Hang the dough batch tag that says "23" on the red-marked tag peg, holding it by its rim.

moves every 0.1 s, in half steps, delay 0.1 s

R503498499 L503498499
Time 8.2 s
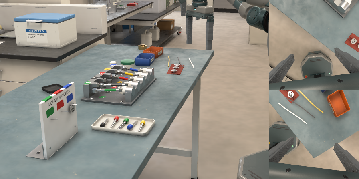C519 R574589807500600499455501589128e625546871 L565599674500600500455500589128e632545622

B503501497
B510505491
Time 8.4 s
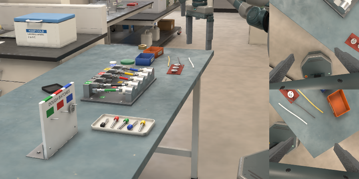C519 R574589807500600499455501589128e625546871 L565599674500600500455500589128e632545622

R503498499 B521511482
B531516472
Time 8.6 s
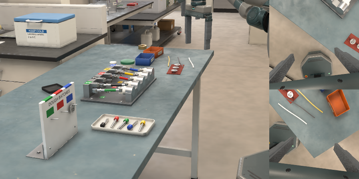C519 R574589808500600499456501590128e625546870 L563598675500600500456500590128e629545622

B541520464
B549524457
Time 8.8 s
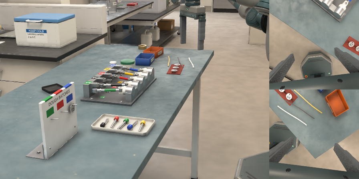C519 R573589807500600499460501592128e627546868 L555599674500600500460500592128e621545619

B555527451
B559528447
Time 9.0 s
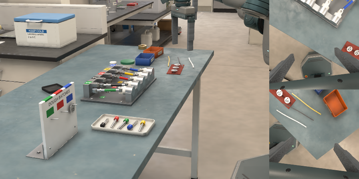C519 R571589805500600499466501594128e628546863 L544599674500600500466500594128e608545616

B561529446
B561529445
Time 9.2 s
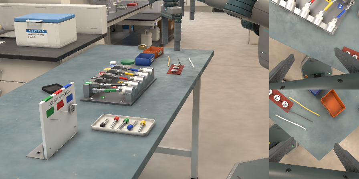C519 R568589805500600499474501596128e630546858 L532599676500600500474500596128e591545613

B560528447
B556526450
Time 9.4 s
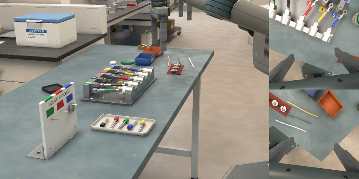C519 R566589804500600499481501598128e632546853 L519599679500600500481500598128e574545611

B550524455
B542521462
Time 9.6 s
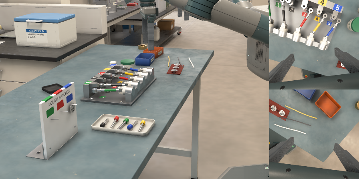C519 R563589804500600499488501599128e633546847 L508599682500600500488500599128e557545611

B534517470
B524512479
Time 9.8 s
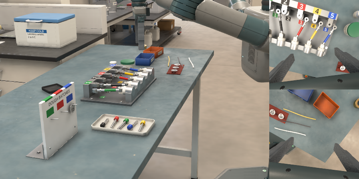C519 R562589803500600499493501600128e634547843 L500599685500600500494500600128e544545611

B513506488
hold
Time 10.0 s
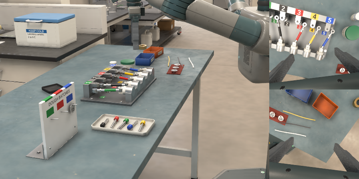C519 R561589803500600499496501600128e634547841 L496599686500600500496500600128e536545612

hold
hold
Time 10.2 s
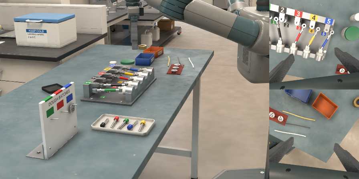C519 R561589804500600499497501600128e634547840 L496599687500600500497500600128e535545612

hold
hold
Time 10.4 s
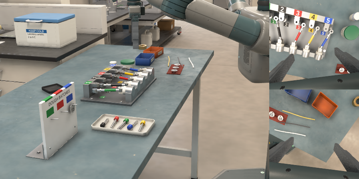C519 R562589804500600499497501600128e634546840 L497598687500600500497500600128e535545612

hold
hold
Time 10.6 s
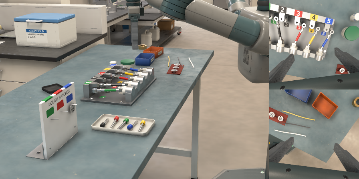C519 R561589804500600499496501600128e634546840 L496599687500600500497500600128e535545612

hold
hold
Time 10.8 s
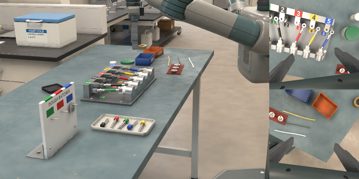C519 R561589804500600499496501600128e634546840 L496599687500600500497500600128e535545612

hold
hold
L515504511500492500489
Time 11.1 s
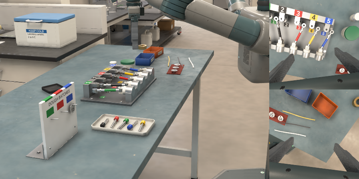C519 R561589804500600499496501600128e634546840 L496599687500600500497500600128e535545612

L530510525500484500477
L552518547500470500500
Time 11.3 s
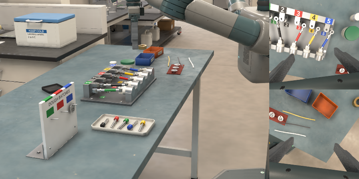C519 R561589804500600499496501600128e634546840 L496599687500600500496500600117e535545612

L566522562500460500489
L577528574500454500500
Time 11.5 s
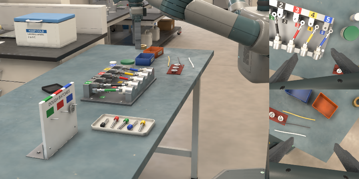C519 R561589804500600499496501600128e634546840 L499600690500600500489500599105e535545614

L580530577500452500488
L582532577502450501500
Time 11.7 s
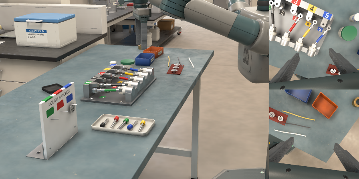C519 R561589804500600499496501600128e634546840 L505603696500600499477501597094e535544617

L582534577502450501489
L583534576502450501500e509486562
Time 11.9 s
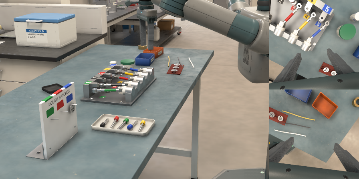C519 R561589804500600499496501600128e634546840 L512605703500600499463501593082e535543621

L582536577501452498488e511486569
L580536577503452499500e512488571
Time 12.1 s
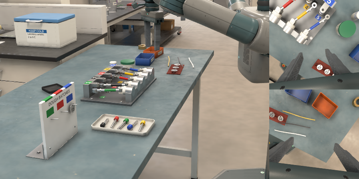C519 R561589804500600499496501600128e634546840 L518608709500600500450500587071e536542626

L580538577503450499489
L579542574502450501500
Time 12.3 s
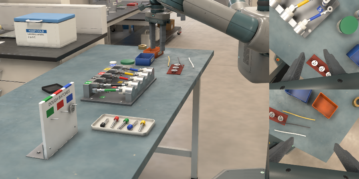C519 R561589804500600499496501600128e634546840 L525611716500600499439500579059e537540632

L577544572500450500500
L576550571500450500500
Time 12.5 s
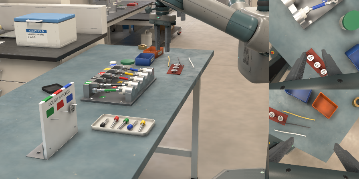C519 R561589804500600499496501600128e634546840 L531615722500600500428500570048e538540637

L574554571502452501500
L566560562502460501500
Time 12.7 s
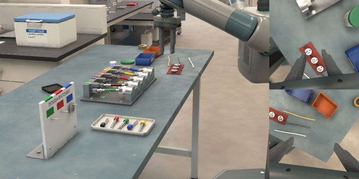C519 R561589804500600499496501600128e634546840 L537619728500600499419500559048e540539644

L555560550502472501500
L538552531502484501500
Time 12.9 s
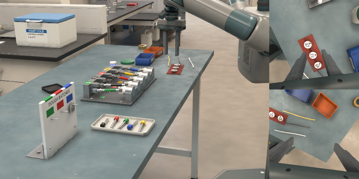C519 R561589804500600499496501600128e634546840 L543624734500600500412500548048e541540650

L522540518
L508524507
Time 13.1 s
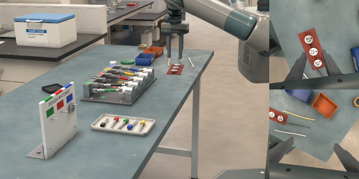C519 R561589804500600499496501600128e634546840 L547629737500600500410500543048e542541654

hold
L503502499501500498500
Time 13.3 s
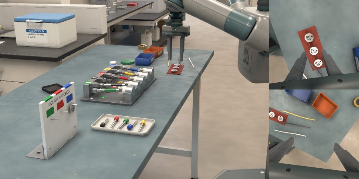C519 R561589804500600499496501600128e634546840 L547631738499600500409500542048e542543656

hold
hold
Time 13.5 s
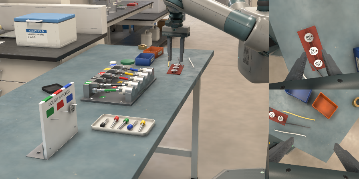C519 R561589804500600499496501600128e634546840 L547632738500600500409500542048e542543656

hold
L503498499
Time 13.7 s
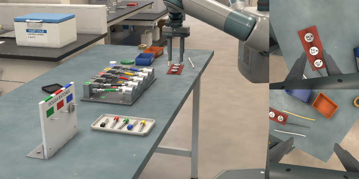C519 R561589804500600499496501600128e634546840 L547632738500600500409500542048e541543656

hold
L505496497
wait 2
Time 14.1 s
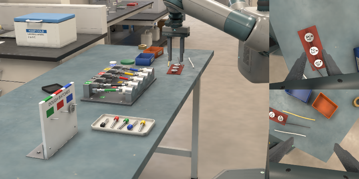C519 R561589804500600499496501600128e634546840 L548632738500600500409500542048e541543656

hold
hold
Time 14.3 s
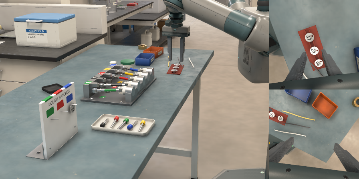C519 R561589804500600499496501600128e634546840 L548632738500600500409500542048e541543655

L501510498
L501522498499500502500
L501532498
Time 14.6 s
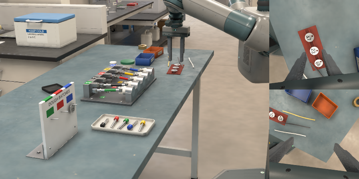C519 R561589804500600499496501600128e634546840 L548632738500600500409500542048e541543655

L503534499499498502500
L501534498
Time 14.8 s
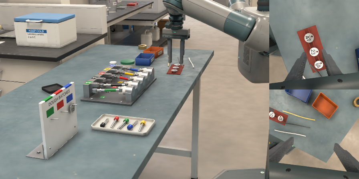C519 R561589804500600499496501600128e634546840 L548635738500600500409500542048e541544656

L501530496
L501524496
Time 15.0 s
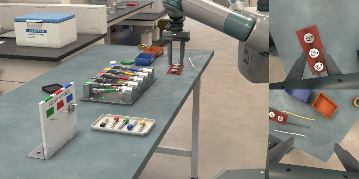C519 R561589804500600499496501600128e634546840 L547638738500600500409500541048e541546657

L503518499
L503512499
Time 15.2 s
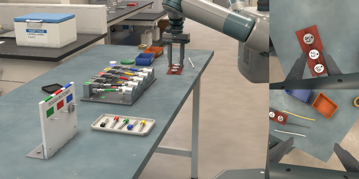C519 R561589804500600499496501600128e634546840 L547640738500600500409500541048e540547657

hold
hold
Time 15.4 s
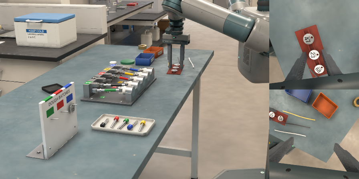C519 R561589804500600499496501600128e634546840 L548641738500600500409500541048e540548657

L501498498500500500460
L501498498500500500460
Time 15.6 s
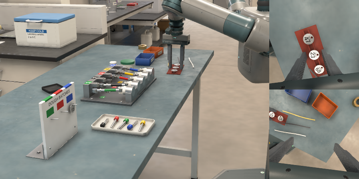C519 R561589804500600499496501600128e634546840 L548642738499600500409500541046e540548657

L501498498500500500469
hold
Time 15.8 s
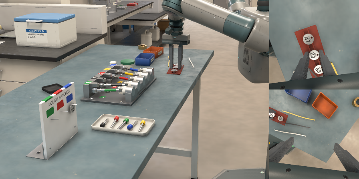C519 R561589804500600499496501600128e634546840 L547642738500600500409500541031e540548657

L503496497
L503488497
L503478499e504488499
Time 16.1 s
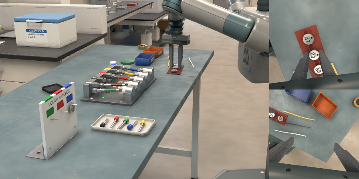C519 R561589804500600499496501600128e634546840 L547642738500600500409500541031e540548657

L503464499e507480498
L503454499e509476497
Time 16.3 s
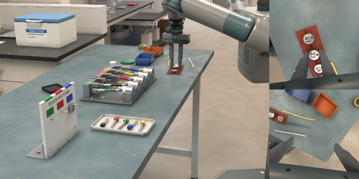C519 R561589804500600499496501600128e634546840 L548640738500600500409500541031e540547657

L503446499e510474495
L503446499
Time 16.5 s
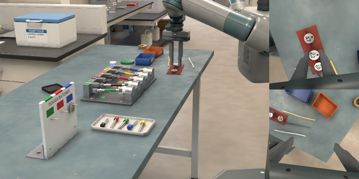C519 R561589804500600499496501600128e634546840 L548636738499600500409500541031e541545657

L501460498
hold
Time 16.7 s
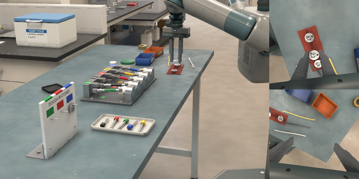C519 R561589804500600499496501600128e634546840 L548632738499600500409500541031e542543656

L503492499
hold
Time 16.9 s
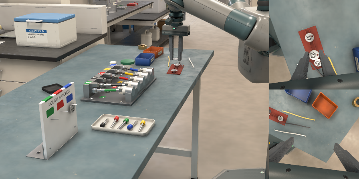C519 R561589804500600499496501600128e634546840 L547630738500600500409500541031e542542656

hold
L496480486503500505500
L489462469504500508500
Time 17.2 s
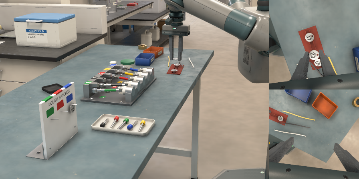C519 R561589804500600499496501600128e634546840 L548630738500600500409500541031e542542656

L475446435506498515500
L464444404506498519500
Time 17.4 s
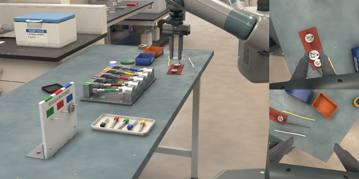C519 R561589804500600499496501600128e634546840 L547628737498600500409498541031e542540654

L453448381508498521500
L448454371509498524500e509446364
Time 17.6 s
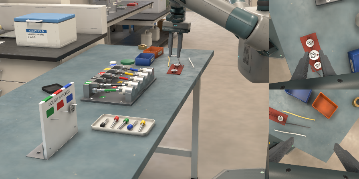C519 R561589804500600499496501600128e634546840 L544624730493600502409492540031e543535646

L445462366509496524500e512454361
L445468366509496524500e519460359
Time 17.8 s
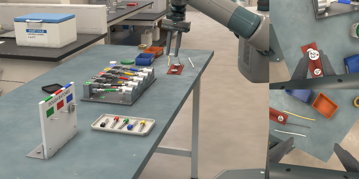C519 R561589804500600499496501600128e634546840 L540620720486599505409485539031e543530635

L445472366507496523500
L446476364507498523500
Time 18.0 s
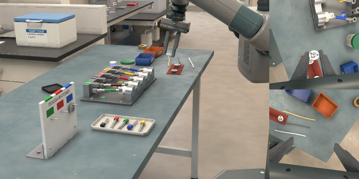C519 R561589804500600499496501600128e634546840 L535617709479597508410478538031e544527623

L446476364507498523500
L444478364509498524500e534500351
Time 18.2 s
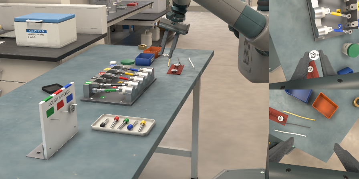C519 R561589804500600499496501600128e634546840 L530615699473596510412471537031e546525611

L444480364509496524500e541508351
L444482364509496524500e546518353
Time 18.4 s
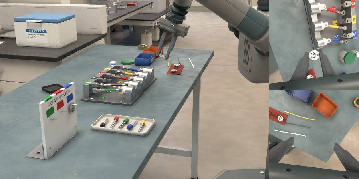C519 R561589804500600499496501600128e634546840 L525614688466593512414464535031e549525598

L444484364509496524500e551530352
L444484364509498524500e557540352
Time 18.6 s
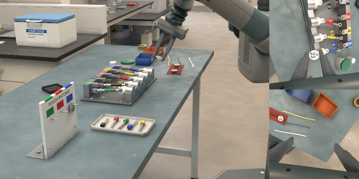C519 R561589804500600499496501600128e634546840 L520612677460591515416457533031e552526586

L444486364509498524500e563548354
L444488364509498524500e568558358
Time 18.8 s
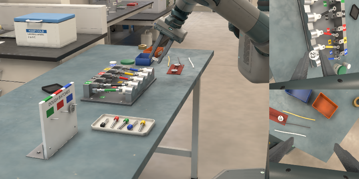C519 R561589804500600499496501600128e634546840 L516611666454587517419451532031e557529573

L444488364509496524500e574566364
L444490364509496524500e581572369
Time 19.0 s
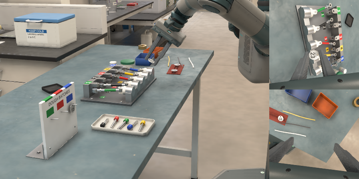C519 R561589804500600499496501600128e634546840 L511610655448583519422445530031e562533561

L444490364509496524500e587578375
L442490363511498525500e592584387
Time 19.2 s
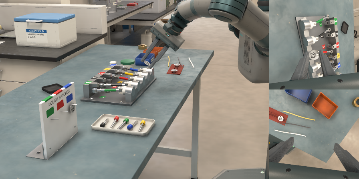C519 R561589804500600499496501600128e634547840 L506609644443579521426439528031e569539550

L442490363511498525500e595586397
L442492363511496525500e596586407
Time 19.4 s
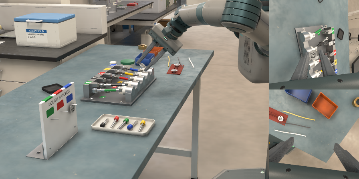C519 R561589804500600499496501600128e634547840 L501609633438575523430434525031e576545540

L442494363509496524500e591586421
L441494365509496524500e587580434
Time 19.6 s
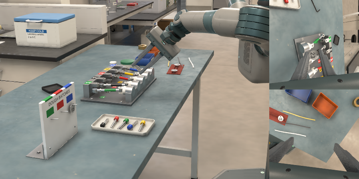C519 R561589804500600499496501600128e634547840 L496608622433570525434428523031e584552532

L441494365511498525500e586574444
L441494365511498525500
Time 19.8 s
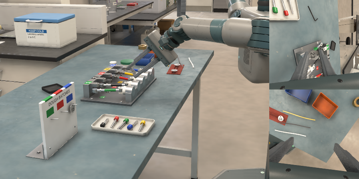C519 R561589804500600499496501600128e634547840 L491608611428564526439424520031e591559526

L442498363511498525500
L441498365511498525500
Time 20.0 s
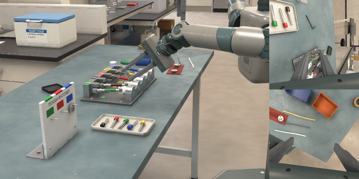C519 R561589804500600499496501600128e634546840 L486607600424559528444419517031e598565522

L439498364510498527500
L439498366511498525500
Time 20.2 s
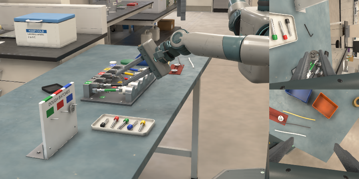C519 R561589803500600499496501600128e634546840 L481607589420553530449415515031e603570519

L440500369511498525500e524524491
L441502373509498524500e510522495
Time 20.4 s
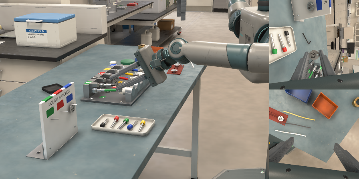C519 R561589803500600499496501600128e634546840 L476607579417546531455411512031e607574518

L448502384510496522500e503524497
L454502396508496520500e494536498
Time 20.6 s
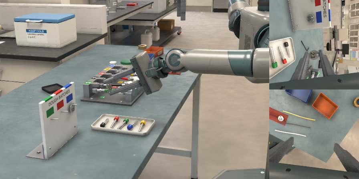C519 R561589803500600499496501600128e634546840 L471608568414540532461408509031e608575517

L457502408507496517500e490544499
L460504415505498516500e485552499
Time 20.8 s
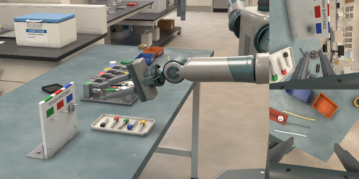C519 R561589803500600499496501600128e634546840 L466608560412534533466406506031e608578517

L461506420506498515500e479552501
Re498498499 L462506424506500515500e477554505
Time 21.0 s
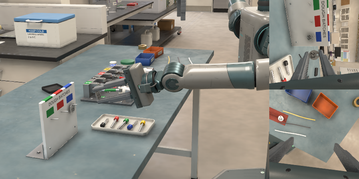C519 R561589803500600499496501600128e634546840 L463609553410530533470405504031e607582517

L460508424506500515500
L453514419506500515500
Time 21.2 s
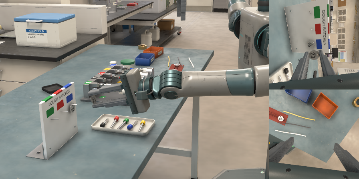C519 R561589803500600499496501600128e634547840 L460609546409526533473404502031e606586517

L447522411507498517500
L451528425
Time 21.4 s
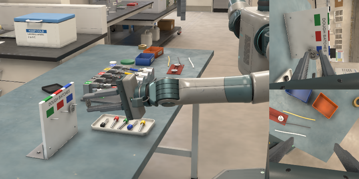C519 R561589803500600499496501600128e634546840 L456610540408522534477403501031e603591518

L459532446
L469524473501498504500e464538520
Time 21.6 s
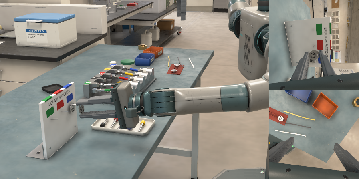C519 R561589803500600499496501600128e634546840 L451613533408518534481402499031e598596520

L478514491e472530516
L487504502
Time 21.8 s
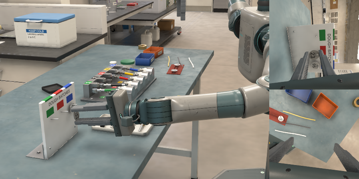C519 R561589803500600499496501600128e634546840 L448615530407516534483402498031e595600522

hold
hold
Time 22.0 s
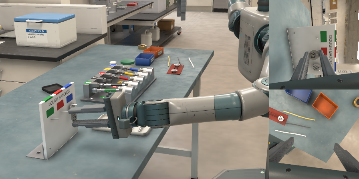C519 R561589803500600499496501600128e634547840 L447616529407516534483401498031e593602523

hold
hold
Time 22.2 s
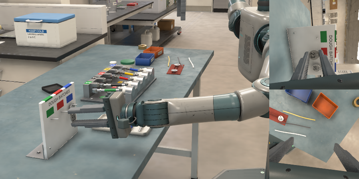C519 R561589803500600499496501600128e634546840 L446616530407516533483402498031e593602523

hold
hold
L501496503
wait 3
L499498508
L498496514
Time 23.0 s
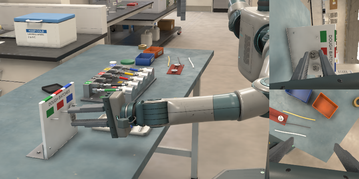C519 R561589803500600499496501600128e634546840 L446616530407516533483402498031e592602523

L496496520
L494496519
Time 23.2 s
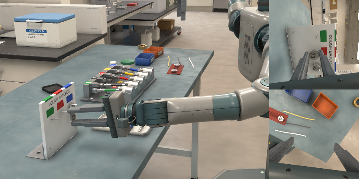C519 R561589803500600499496501600128e634546840 L446616531407516533483402498031e592602523

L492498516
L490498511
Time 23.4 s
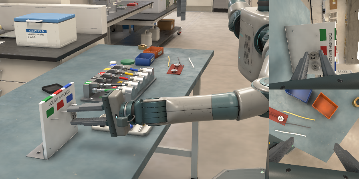C519 R561589803500600499496501600128e634546840 L445616532407516533483402498031e592602523

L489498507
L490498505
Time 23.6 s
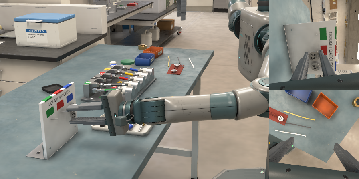C519 R561589803500600499496501600128e634546840 L444616534407516534483402498031e591602523

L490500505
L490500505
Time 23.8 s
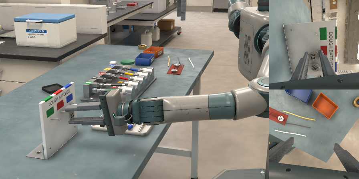C519 R561589803500600499496501600128e634546840 L443616534407516533483402498031e590602524

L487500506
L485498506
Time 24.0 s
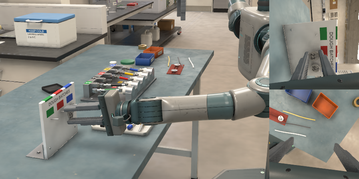C519 R561589803500600499496501600128e634546840 L442617534407516534483402498031e589602524

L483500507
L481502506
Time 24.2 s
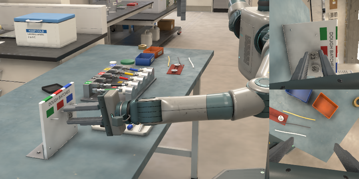C519 R561589803500600499496501600128e634546840 L442616534407516534483401499031e589603525

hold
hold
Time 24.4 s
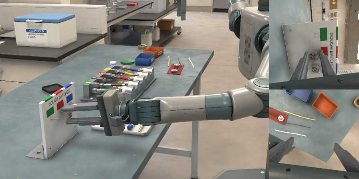C519 R561589803500600499496501600128e634546840 L441617534407516533483401499031e587603525

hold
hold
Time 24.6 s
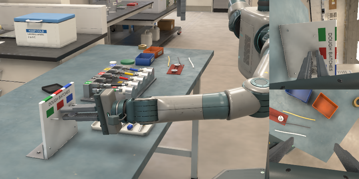C519 R561589804500600499497501600128e634546840 L439614535407514533484401498004e586602526

hold
L501512504
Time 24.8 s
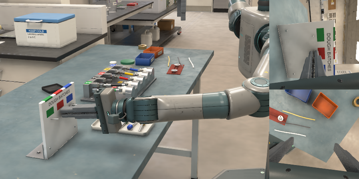C519 R561589804500600499497501600128e634546840 L439614535407514533485401498004e586603526

L501506504499500496516
hold
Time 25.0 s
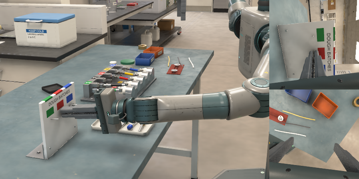C519 R561589804500600499497501600128e634546840 L439614535407513533485401498004e586603526

hold
hold
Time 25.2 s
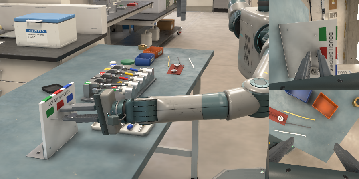C519 R561589803500600499497501600128e634546840 L439616536407515533483401498020e586603526

hold
L509494497
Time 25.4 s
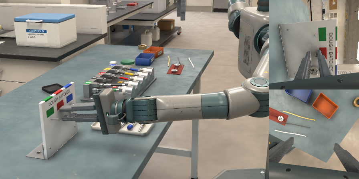C519 R561589803500600499497501600128e634546840 L439615535407515533483401498020e586602526

L516494495
L528492490
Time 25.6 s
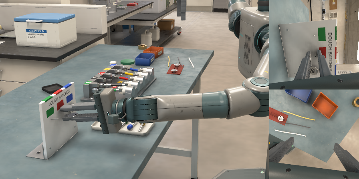C519 R561589803500600499497501600128e634546840 L439615535407515533483401498020e586602526

L537492489
L545492485
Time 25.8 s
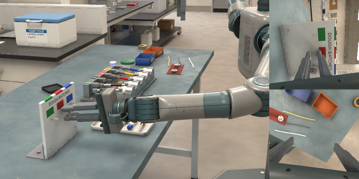C519 R561589803500600499496501600128e634546840 L441615535407516533483402498020e588602525

L547492484
L545492485
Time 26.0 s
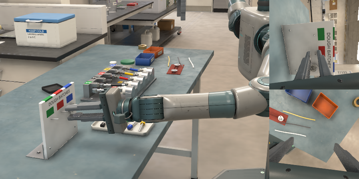C519 R561589803500600499496501600128e634546840 L444614533407516533483401498020e591601523

L540492488
L528494492500502500500
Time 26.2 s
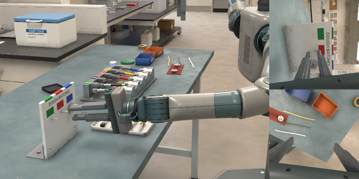C519 R561589803500600499496501600128e634546840 L448614532407515533483401498020e595601522

hold
L506496500
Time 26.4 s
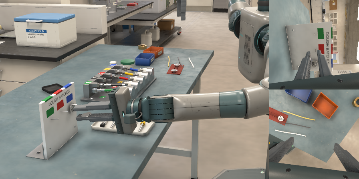C519 R561589803500600499496501600128e634546840 L451614531407516533483402498020e598600521

hold
hold
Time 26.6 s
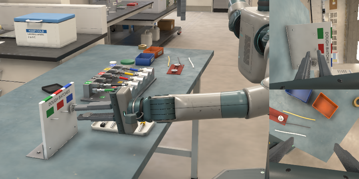C519 R561589803500600499496501600128e634546840 L451613531407516534483402498020e598600521

L521502501499500497496
L540508499497500495493
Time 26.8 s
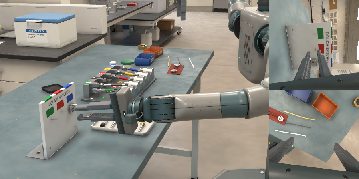C519 R561589803500600499496501600128e634546840 L451613531407516534483402498020e598600521

L570518500493500489500
L590528500489502482497
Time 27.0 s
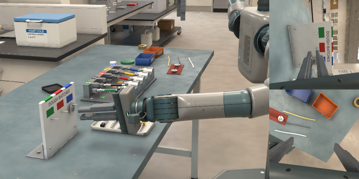C519 R561589803500600499496501600128e634546840 L454614531407517533481402499013e600599520

L603540500487502477500
L606550499484502472500
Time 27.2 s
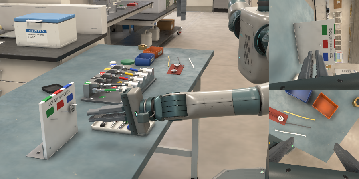C519 R561589803500600499496501600128e634546840 L462617531408523533476403502010e606597518

L599564499483502469500
L589570500483502467500
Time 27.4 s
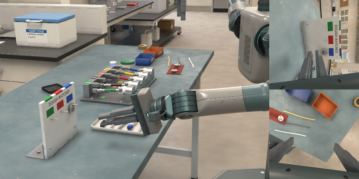C519 R561589803500600499496501600128e634546840 L470621531411532532469405506010e614593516

L570574500485502468500
L552572500485502470500
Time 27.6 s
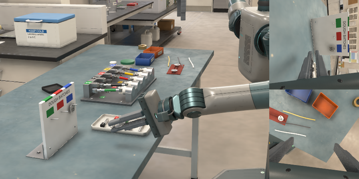C519 R561589803500600499497501600128e634546840 L477627530414541530460409511010e619591515

L532564500487502475500
L516552501487502475500
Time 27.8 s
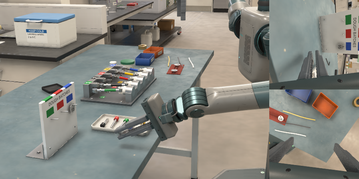C519 R561589803500600499496501600128e634546840 L481633530418549529453413515010e621590514

L503536503488502471500
L494520506487502464500e441494508
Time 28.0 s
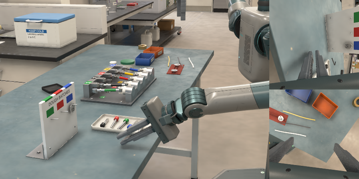C519 R561589803500600499496501600128e634546840 L483638530422555528448417518010e620590514

L489508507486500460500
L488502504485500457500
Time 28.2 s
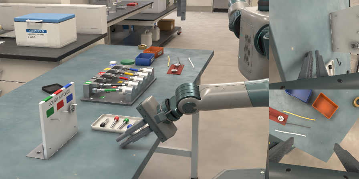C519 R561589803500600500496500600128e634546840 L482640531428564526440423521010e617590515

L491502503483498456500
L491502501483500456500
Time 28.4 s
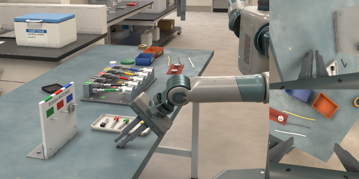C519 R561589803500600499496501600128e634546840 L481640531436573523431432524010e611589516

L493502502483500456500
L495502503483500455500
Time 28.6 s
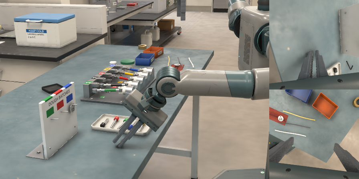C519 R561589803500600500496500600128e634546840 L480640531446582520423442527010e604588518

L495502503483498455500
Re499498497 L495502503483498456500e394472547
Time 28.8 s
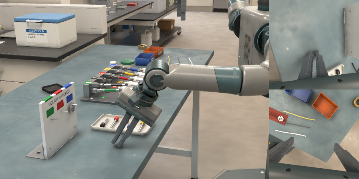C519 R561589803500600500496500600128e634546840 L479641531456589516417454530010e596587520

L497502503483500456500
L499502504485500457500
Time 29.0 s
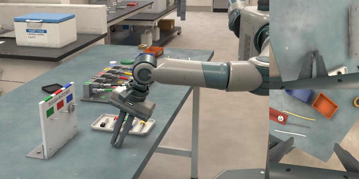C519 R561589803500600500496500600128e634546840 L479641532468594512411466531010e587586524

L499502502485500457500
L499504502485500457500
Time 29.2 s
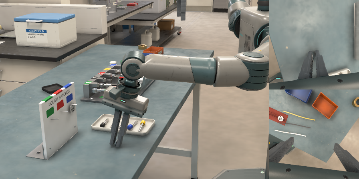C519 R561589803500600500496500600128e634546840 L479642532479598508408478532010e579583528

L499502502483500456500
L499498502483500456500
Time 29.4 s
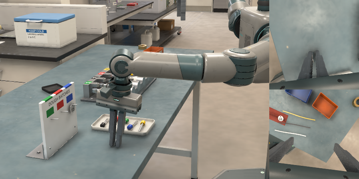C519 R561589803500600500496500600128e634546840 L478642532491600504406491533010e571581534

L501496503487500464500
L501494503490500473500
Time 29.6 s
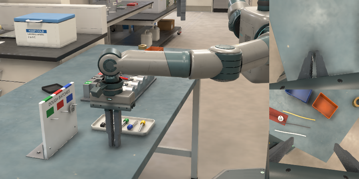C519 R561589803500600500496500600128e634546840 L478642532504600499406504533010e562580541

L502496501492500485500
L502496501496500492500
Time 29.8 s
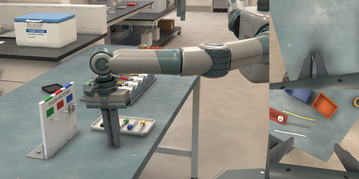C519 R561589804500600499496501600128e634546840 L478642532511599497406511533010e556579547

L503498499
hold
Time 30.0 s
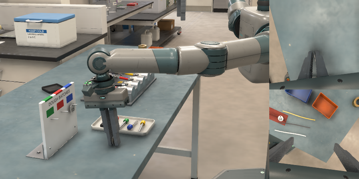C519 R561589804500600499496501600128e634546840 L478642532513599496407514533010e553579550

hold
hold
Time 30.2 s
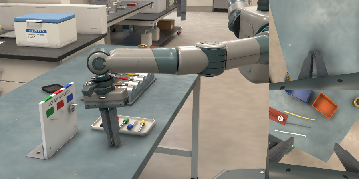C519 R561589803500600499496501600128e634546840 L478642532513599496407514533010e553579550

hold
hold
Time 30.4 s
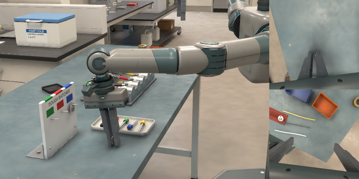C519 R561589804500600499496501600128e634546840 L478642532513599496407514533010e553579550

L503500499
hold
hold
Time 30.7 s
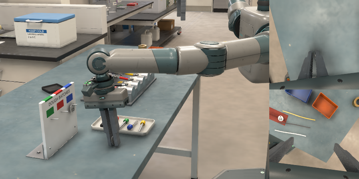C519 R561589804500600499496501600128e634546840 L478642532513599495407514533010e553579550

hold
L501498503499500502508
L499498504501500504518
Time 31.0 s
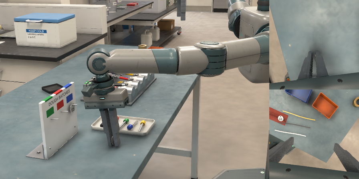C519 R561589803500600499496501600128e634546840 L478642532513599496407514533010e553579550

L498500506502500507500
L496500505505500510510
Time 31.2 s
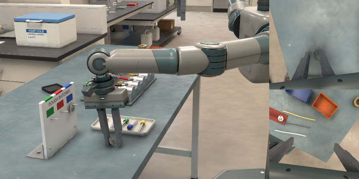C519 R561589804500600499496501600128e634546840 L478642532512599495407513533028e553579550

L496500507504500512500
L496498507506500515510
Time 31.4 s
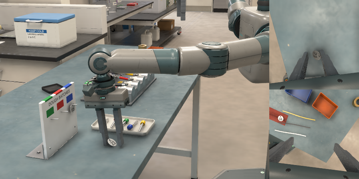C519 R561589804500600499496501600128e634546840 L477642533510599496406511533038e555579548

L495498509505500516500
L496498507506500515500
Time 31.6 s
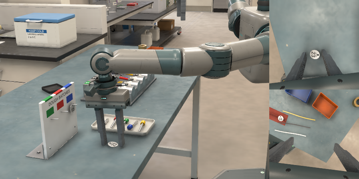C519 R561589803500600499496501600128e634546840 L477642533506600497406507533048e557579546

hold
hold
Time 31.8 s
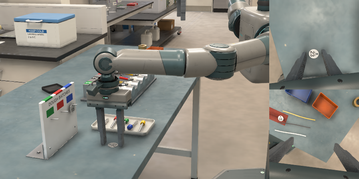C519 R561589803500600499496501600128e634546840 L476642534502600499406502533048e560580543

hold
hold
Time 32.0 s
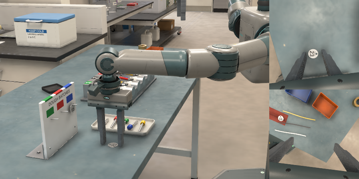C519 R561589803500600499496501600128e634546840 L476642534500600500406500533048e560580543

hold
L506500496500500500496
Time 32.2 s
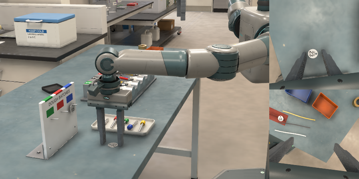C519 R561589804500600499496501600128e634546840 L476642534500600500406500533048e560580542

L508502494
L508504494
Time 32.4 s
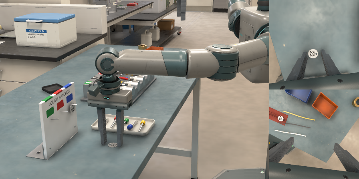C519 R561589803500600499496501600128e634546840 L476642534500600500406500533044e560580542

L505504497
hold
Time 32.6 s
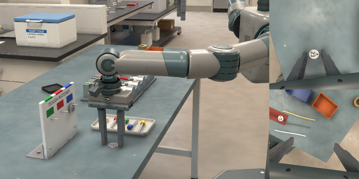C519 R561589803500600499496501600128e634546840 L476643533500600500406500533044e561580542

hold
L503500499500500500496
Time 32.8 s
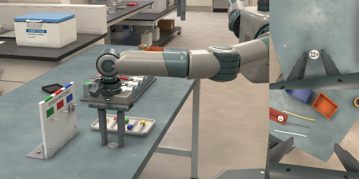C519 R561589803500600499496501600128e634546840 L476643533500600500406500533044e561580542

hold
L503500499500500500496
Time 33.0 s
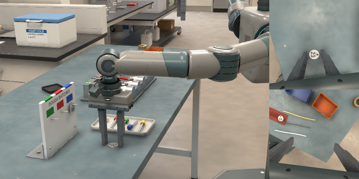C519 R561589803500600499496501600128e634546840 L476643533500600500406500533040e561580542

L503500499500500500496
L503500499500500500496
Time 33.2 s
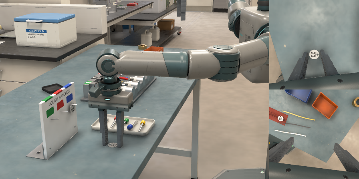C519 R561589804500600499496501600128e634546840 L476643533500600500406500533036e561580542

L502500501500500500496
L502500501500500500496
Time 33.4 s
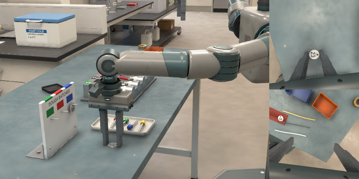C519 R561589804500600499496501600128e634546840 L476643533500600500406500533032e561580542

L502500501500500500496
hold
L503500499500500500496
L503496499
L504490499500500500505
L504480499
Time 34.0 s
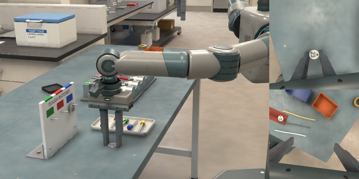C519 R561589804500600499496501600128e634546840 L476643533500600500406500533031e561580542

L502468501
L502466501
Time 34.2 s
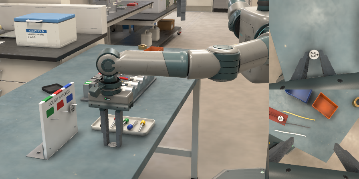C519 R561589803500600499496501600128e634546840 L477642533500600500406500533031e561580542

hold
hold
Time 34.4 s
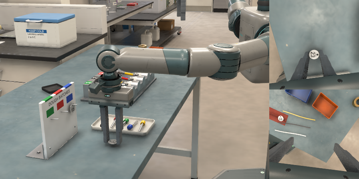C519 R561589803500600499496501600128e634546840 L477639533500600500406500533031e561579542

L502496501
hold
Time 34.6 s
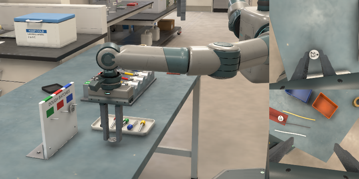C519 R561589803500600499496501600128e634546840 L477638533500600500406500533031e561578542

hold
L497494501502498507500
L494488500508496515500
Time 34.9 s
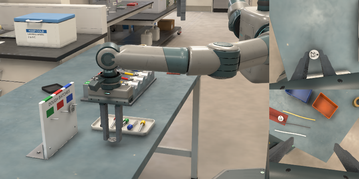C519 R561589803500600499496501600128e634546840 L477638533500600500406500533031e561578542

L486480498513494525500
L482474498518494533500
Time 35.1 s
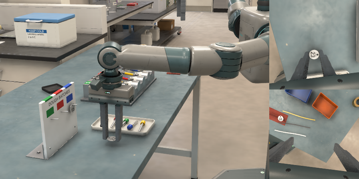C519 R561589804500600499496501600128e634546840 L476637533496600502405495532031e562578541

L478470497521492538500
L476468496522492541500
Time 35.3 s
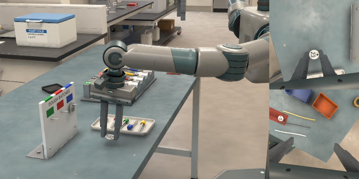C519 R561589803500600499496501600128e634546840 L474635533486599507406485530031e566579538

L476466496524492542500
L476464496524492542500
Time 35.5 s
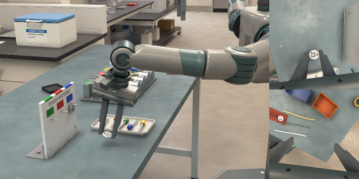C519 R561589803500600499496501600128e634546840 L472633533475596512407473526031e571580534

L476464496524492542500
L476466496524492542500
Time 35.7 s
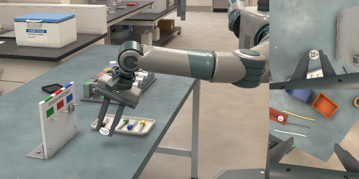C519 R561589803500600499496501600128e634546840 L470630533464592518411461522031e576582530

L474466496524490542500
L474466496522490541500
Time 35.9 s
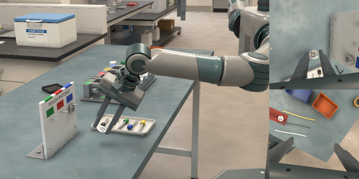C519 R561589803500600499496501600128e634546840 L468628532453586523415449517031e581583527

L474466496522490541500
L474466496522492543500
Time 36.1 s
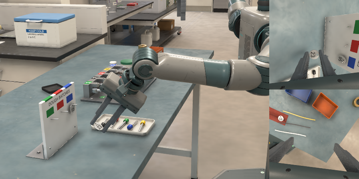C519 R561589803500600499496501600128e634546840 L465625532443578526421439511031e586586525

L473468498524492544500
L473468498522492541500
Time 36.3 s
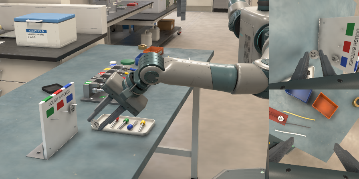C519 R561589803500600499496501600128e634546840 L463623532434569529429430505031e590588523

L472468497522490541500
L471470499522490541500e528524490
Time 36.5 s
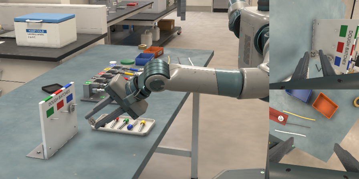C519 R561589803500600499496501600128e634546840 L461620531426559532437422499031e594590521

L468474500524492542500
L468476500524492544500
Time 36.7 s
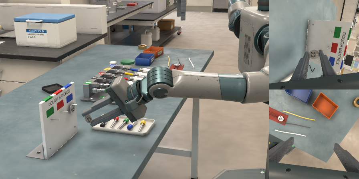C519 R561589803500600499496501600128e634546840 L458618531419548533447416492031e596592520

L465480503522492543500
L465484503520490540500
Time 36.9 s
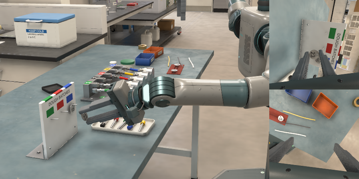C519 R561589803500600499496501600128e634546840 L455616531413536535457411485031e597595520

L469490505517492531500
L473496504513494523500
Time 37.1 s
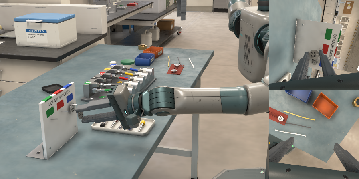C519 R561589803500600499496501600128e634546840 L452615532409524534468408479031e598599520

L479498506
L481500506
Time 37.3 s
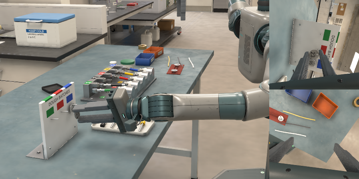C519 R561589803500600499496501600128e634546840 L450615532407517534473407475031e597603521

L484498505501498503500
L485500508
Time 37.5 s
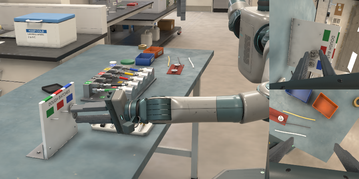C519 R561589803500600499496501600128e634546840 L448615532407516533475407474031e596605522

hold
hold
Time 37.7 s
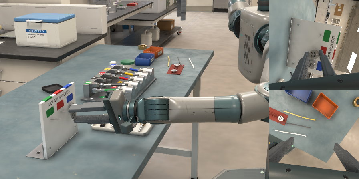C519 R561589803500600499496501600128e634546840 L447616533407515533475407474031e594605523

L500498500
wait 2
L500498500
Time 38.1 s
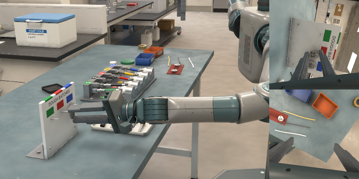C519 R561589803500600499496501600128e634546840 L446616533407516533475407474031e593606523

L497498501
L497498503
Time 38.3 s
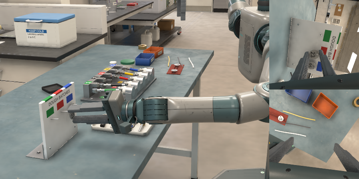C519 R561589803500600499496501600128e634546840 L446616533407516533475407474031e593606523

L495498503
L495498503
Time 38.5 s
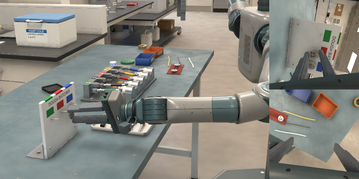C519 R561589803500600499496501600128e634546840 L446616533407516533475407474031e593606523

L495498503
L494498504
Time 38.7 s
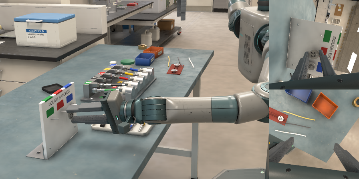C519 R561589803500600499496501600128e634546840 L445616533407516533475407474031e592606524

L494500504
L492500506
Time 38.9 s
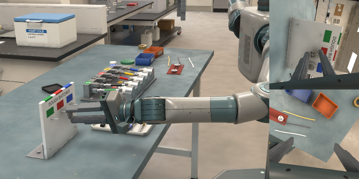C519 R561589803500600499496501600128e634546840 L444616534407516533475407474031e592606524

L490500505
L490500505
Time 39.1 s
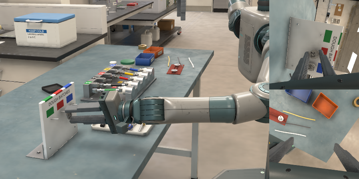C519 R561589803500600499496501600128e634546840 L444616534407516533475407474031e591606524

L488500504
L490500505
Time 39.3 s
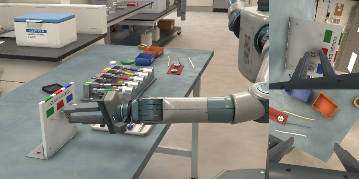C519 R561589803500600499496501600128e634546840 L443616534407516533475407474031e590606525

L490500505
hold
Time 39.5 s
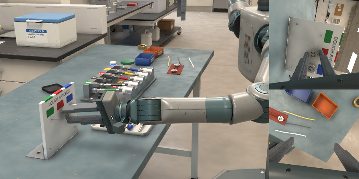C519 R561589803500600499496501600128e634546840 L441617535407516533475407474031e589607526

hold
hold
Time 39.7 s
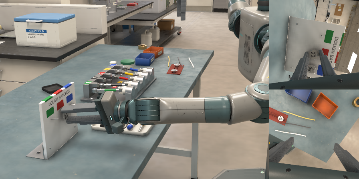C519 R561589803500600499496501600128e634546840 L441617535407516533475407474031e588607526

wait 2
L502496501500500500517
hold
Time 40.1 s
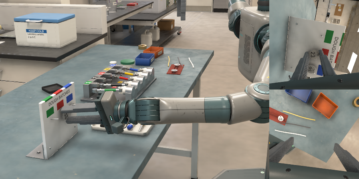C519 R561589803500600499496501600128e634546840 L441617535407516533475407474031e588607526

hold
L502498501
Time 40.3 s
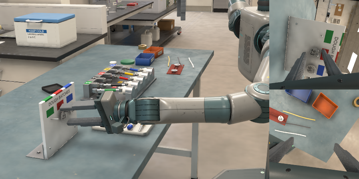C519 R561589803500600499496501600128e634546840 L441617535407516533475407474048e588607526

L504498499
L514496496
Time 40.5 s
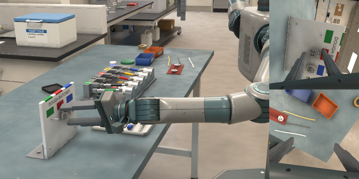C519 R561589803500600499496501600128e634546840 L441617535407516533475407474048e588607526

L530494491500500500514
L552486483
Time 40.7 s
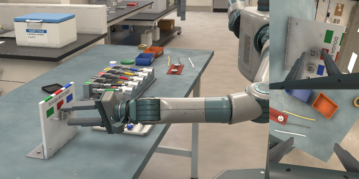C519 R561589803500600499496501600128e634546840 L442617535407516533475407474048e588607526

L573480478500500500523
L583466472
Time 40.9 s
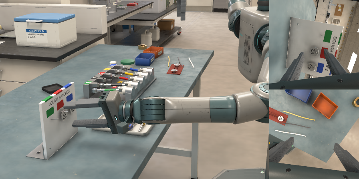C519 R561589803500600499496501600128e634546840 L446616533407516533475407474075e592606524

L585458473500500500514
L571456477
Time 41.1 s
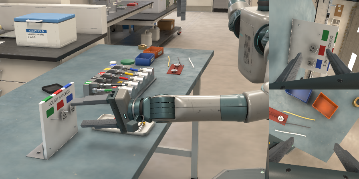C519 R561589803500600499496501600128e634546840 L452613531407516532475407474089e598604521

L552464483500502500500
L530478491
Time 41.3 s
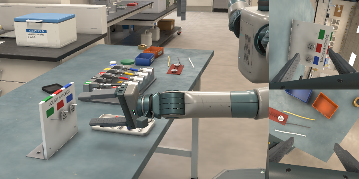C519 R561589803500600499496501600128e634546840 L458610529407516532475407474090e605601519

hold
hold
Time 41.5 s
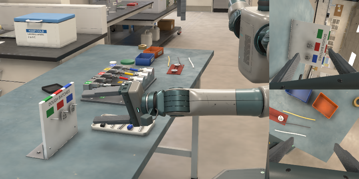C519 R561589803500600499497501600128e634546840 L460608528407516533475407474090e607600518

hold
hold
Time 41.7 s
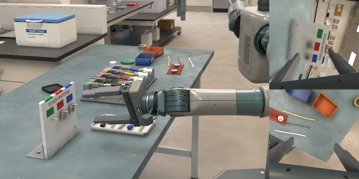C519 R561589803500600499497501600128e634546840 L461608528407516533475407474090e608600518

hold
hold
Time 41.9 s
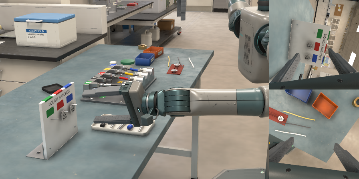C519 R561589803500600499496501600128e634546840 L461608528407516533475407474090e608600518

hold
hold
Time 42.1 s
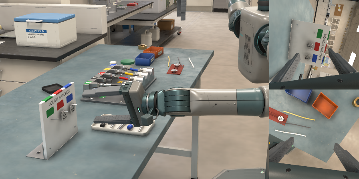C519 R561589803500600499496501600128e634546840 L461608528407516533475407474090e608600518

hold
hold
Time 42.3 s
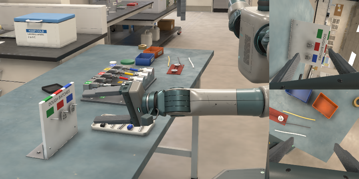C519 R561589803500600499496501600128e634546840 L461608528407516533475407474090e608600518

done
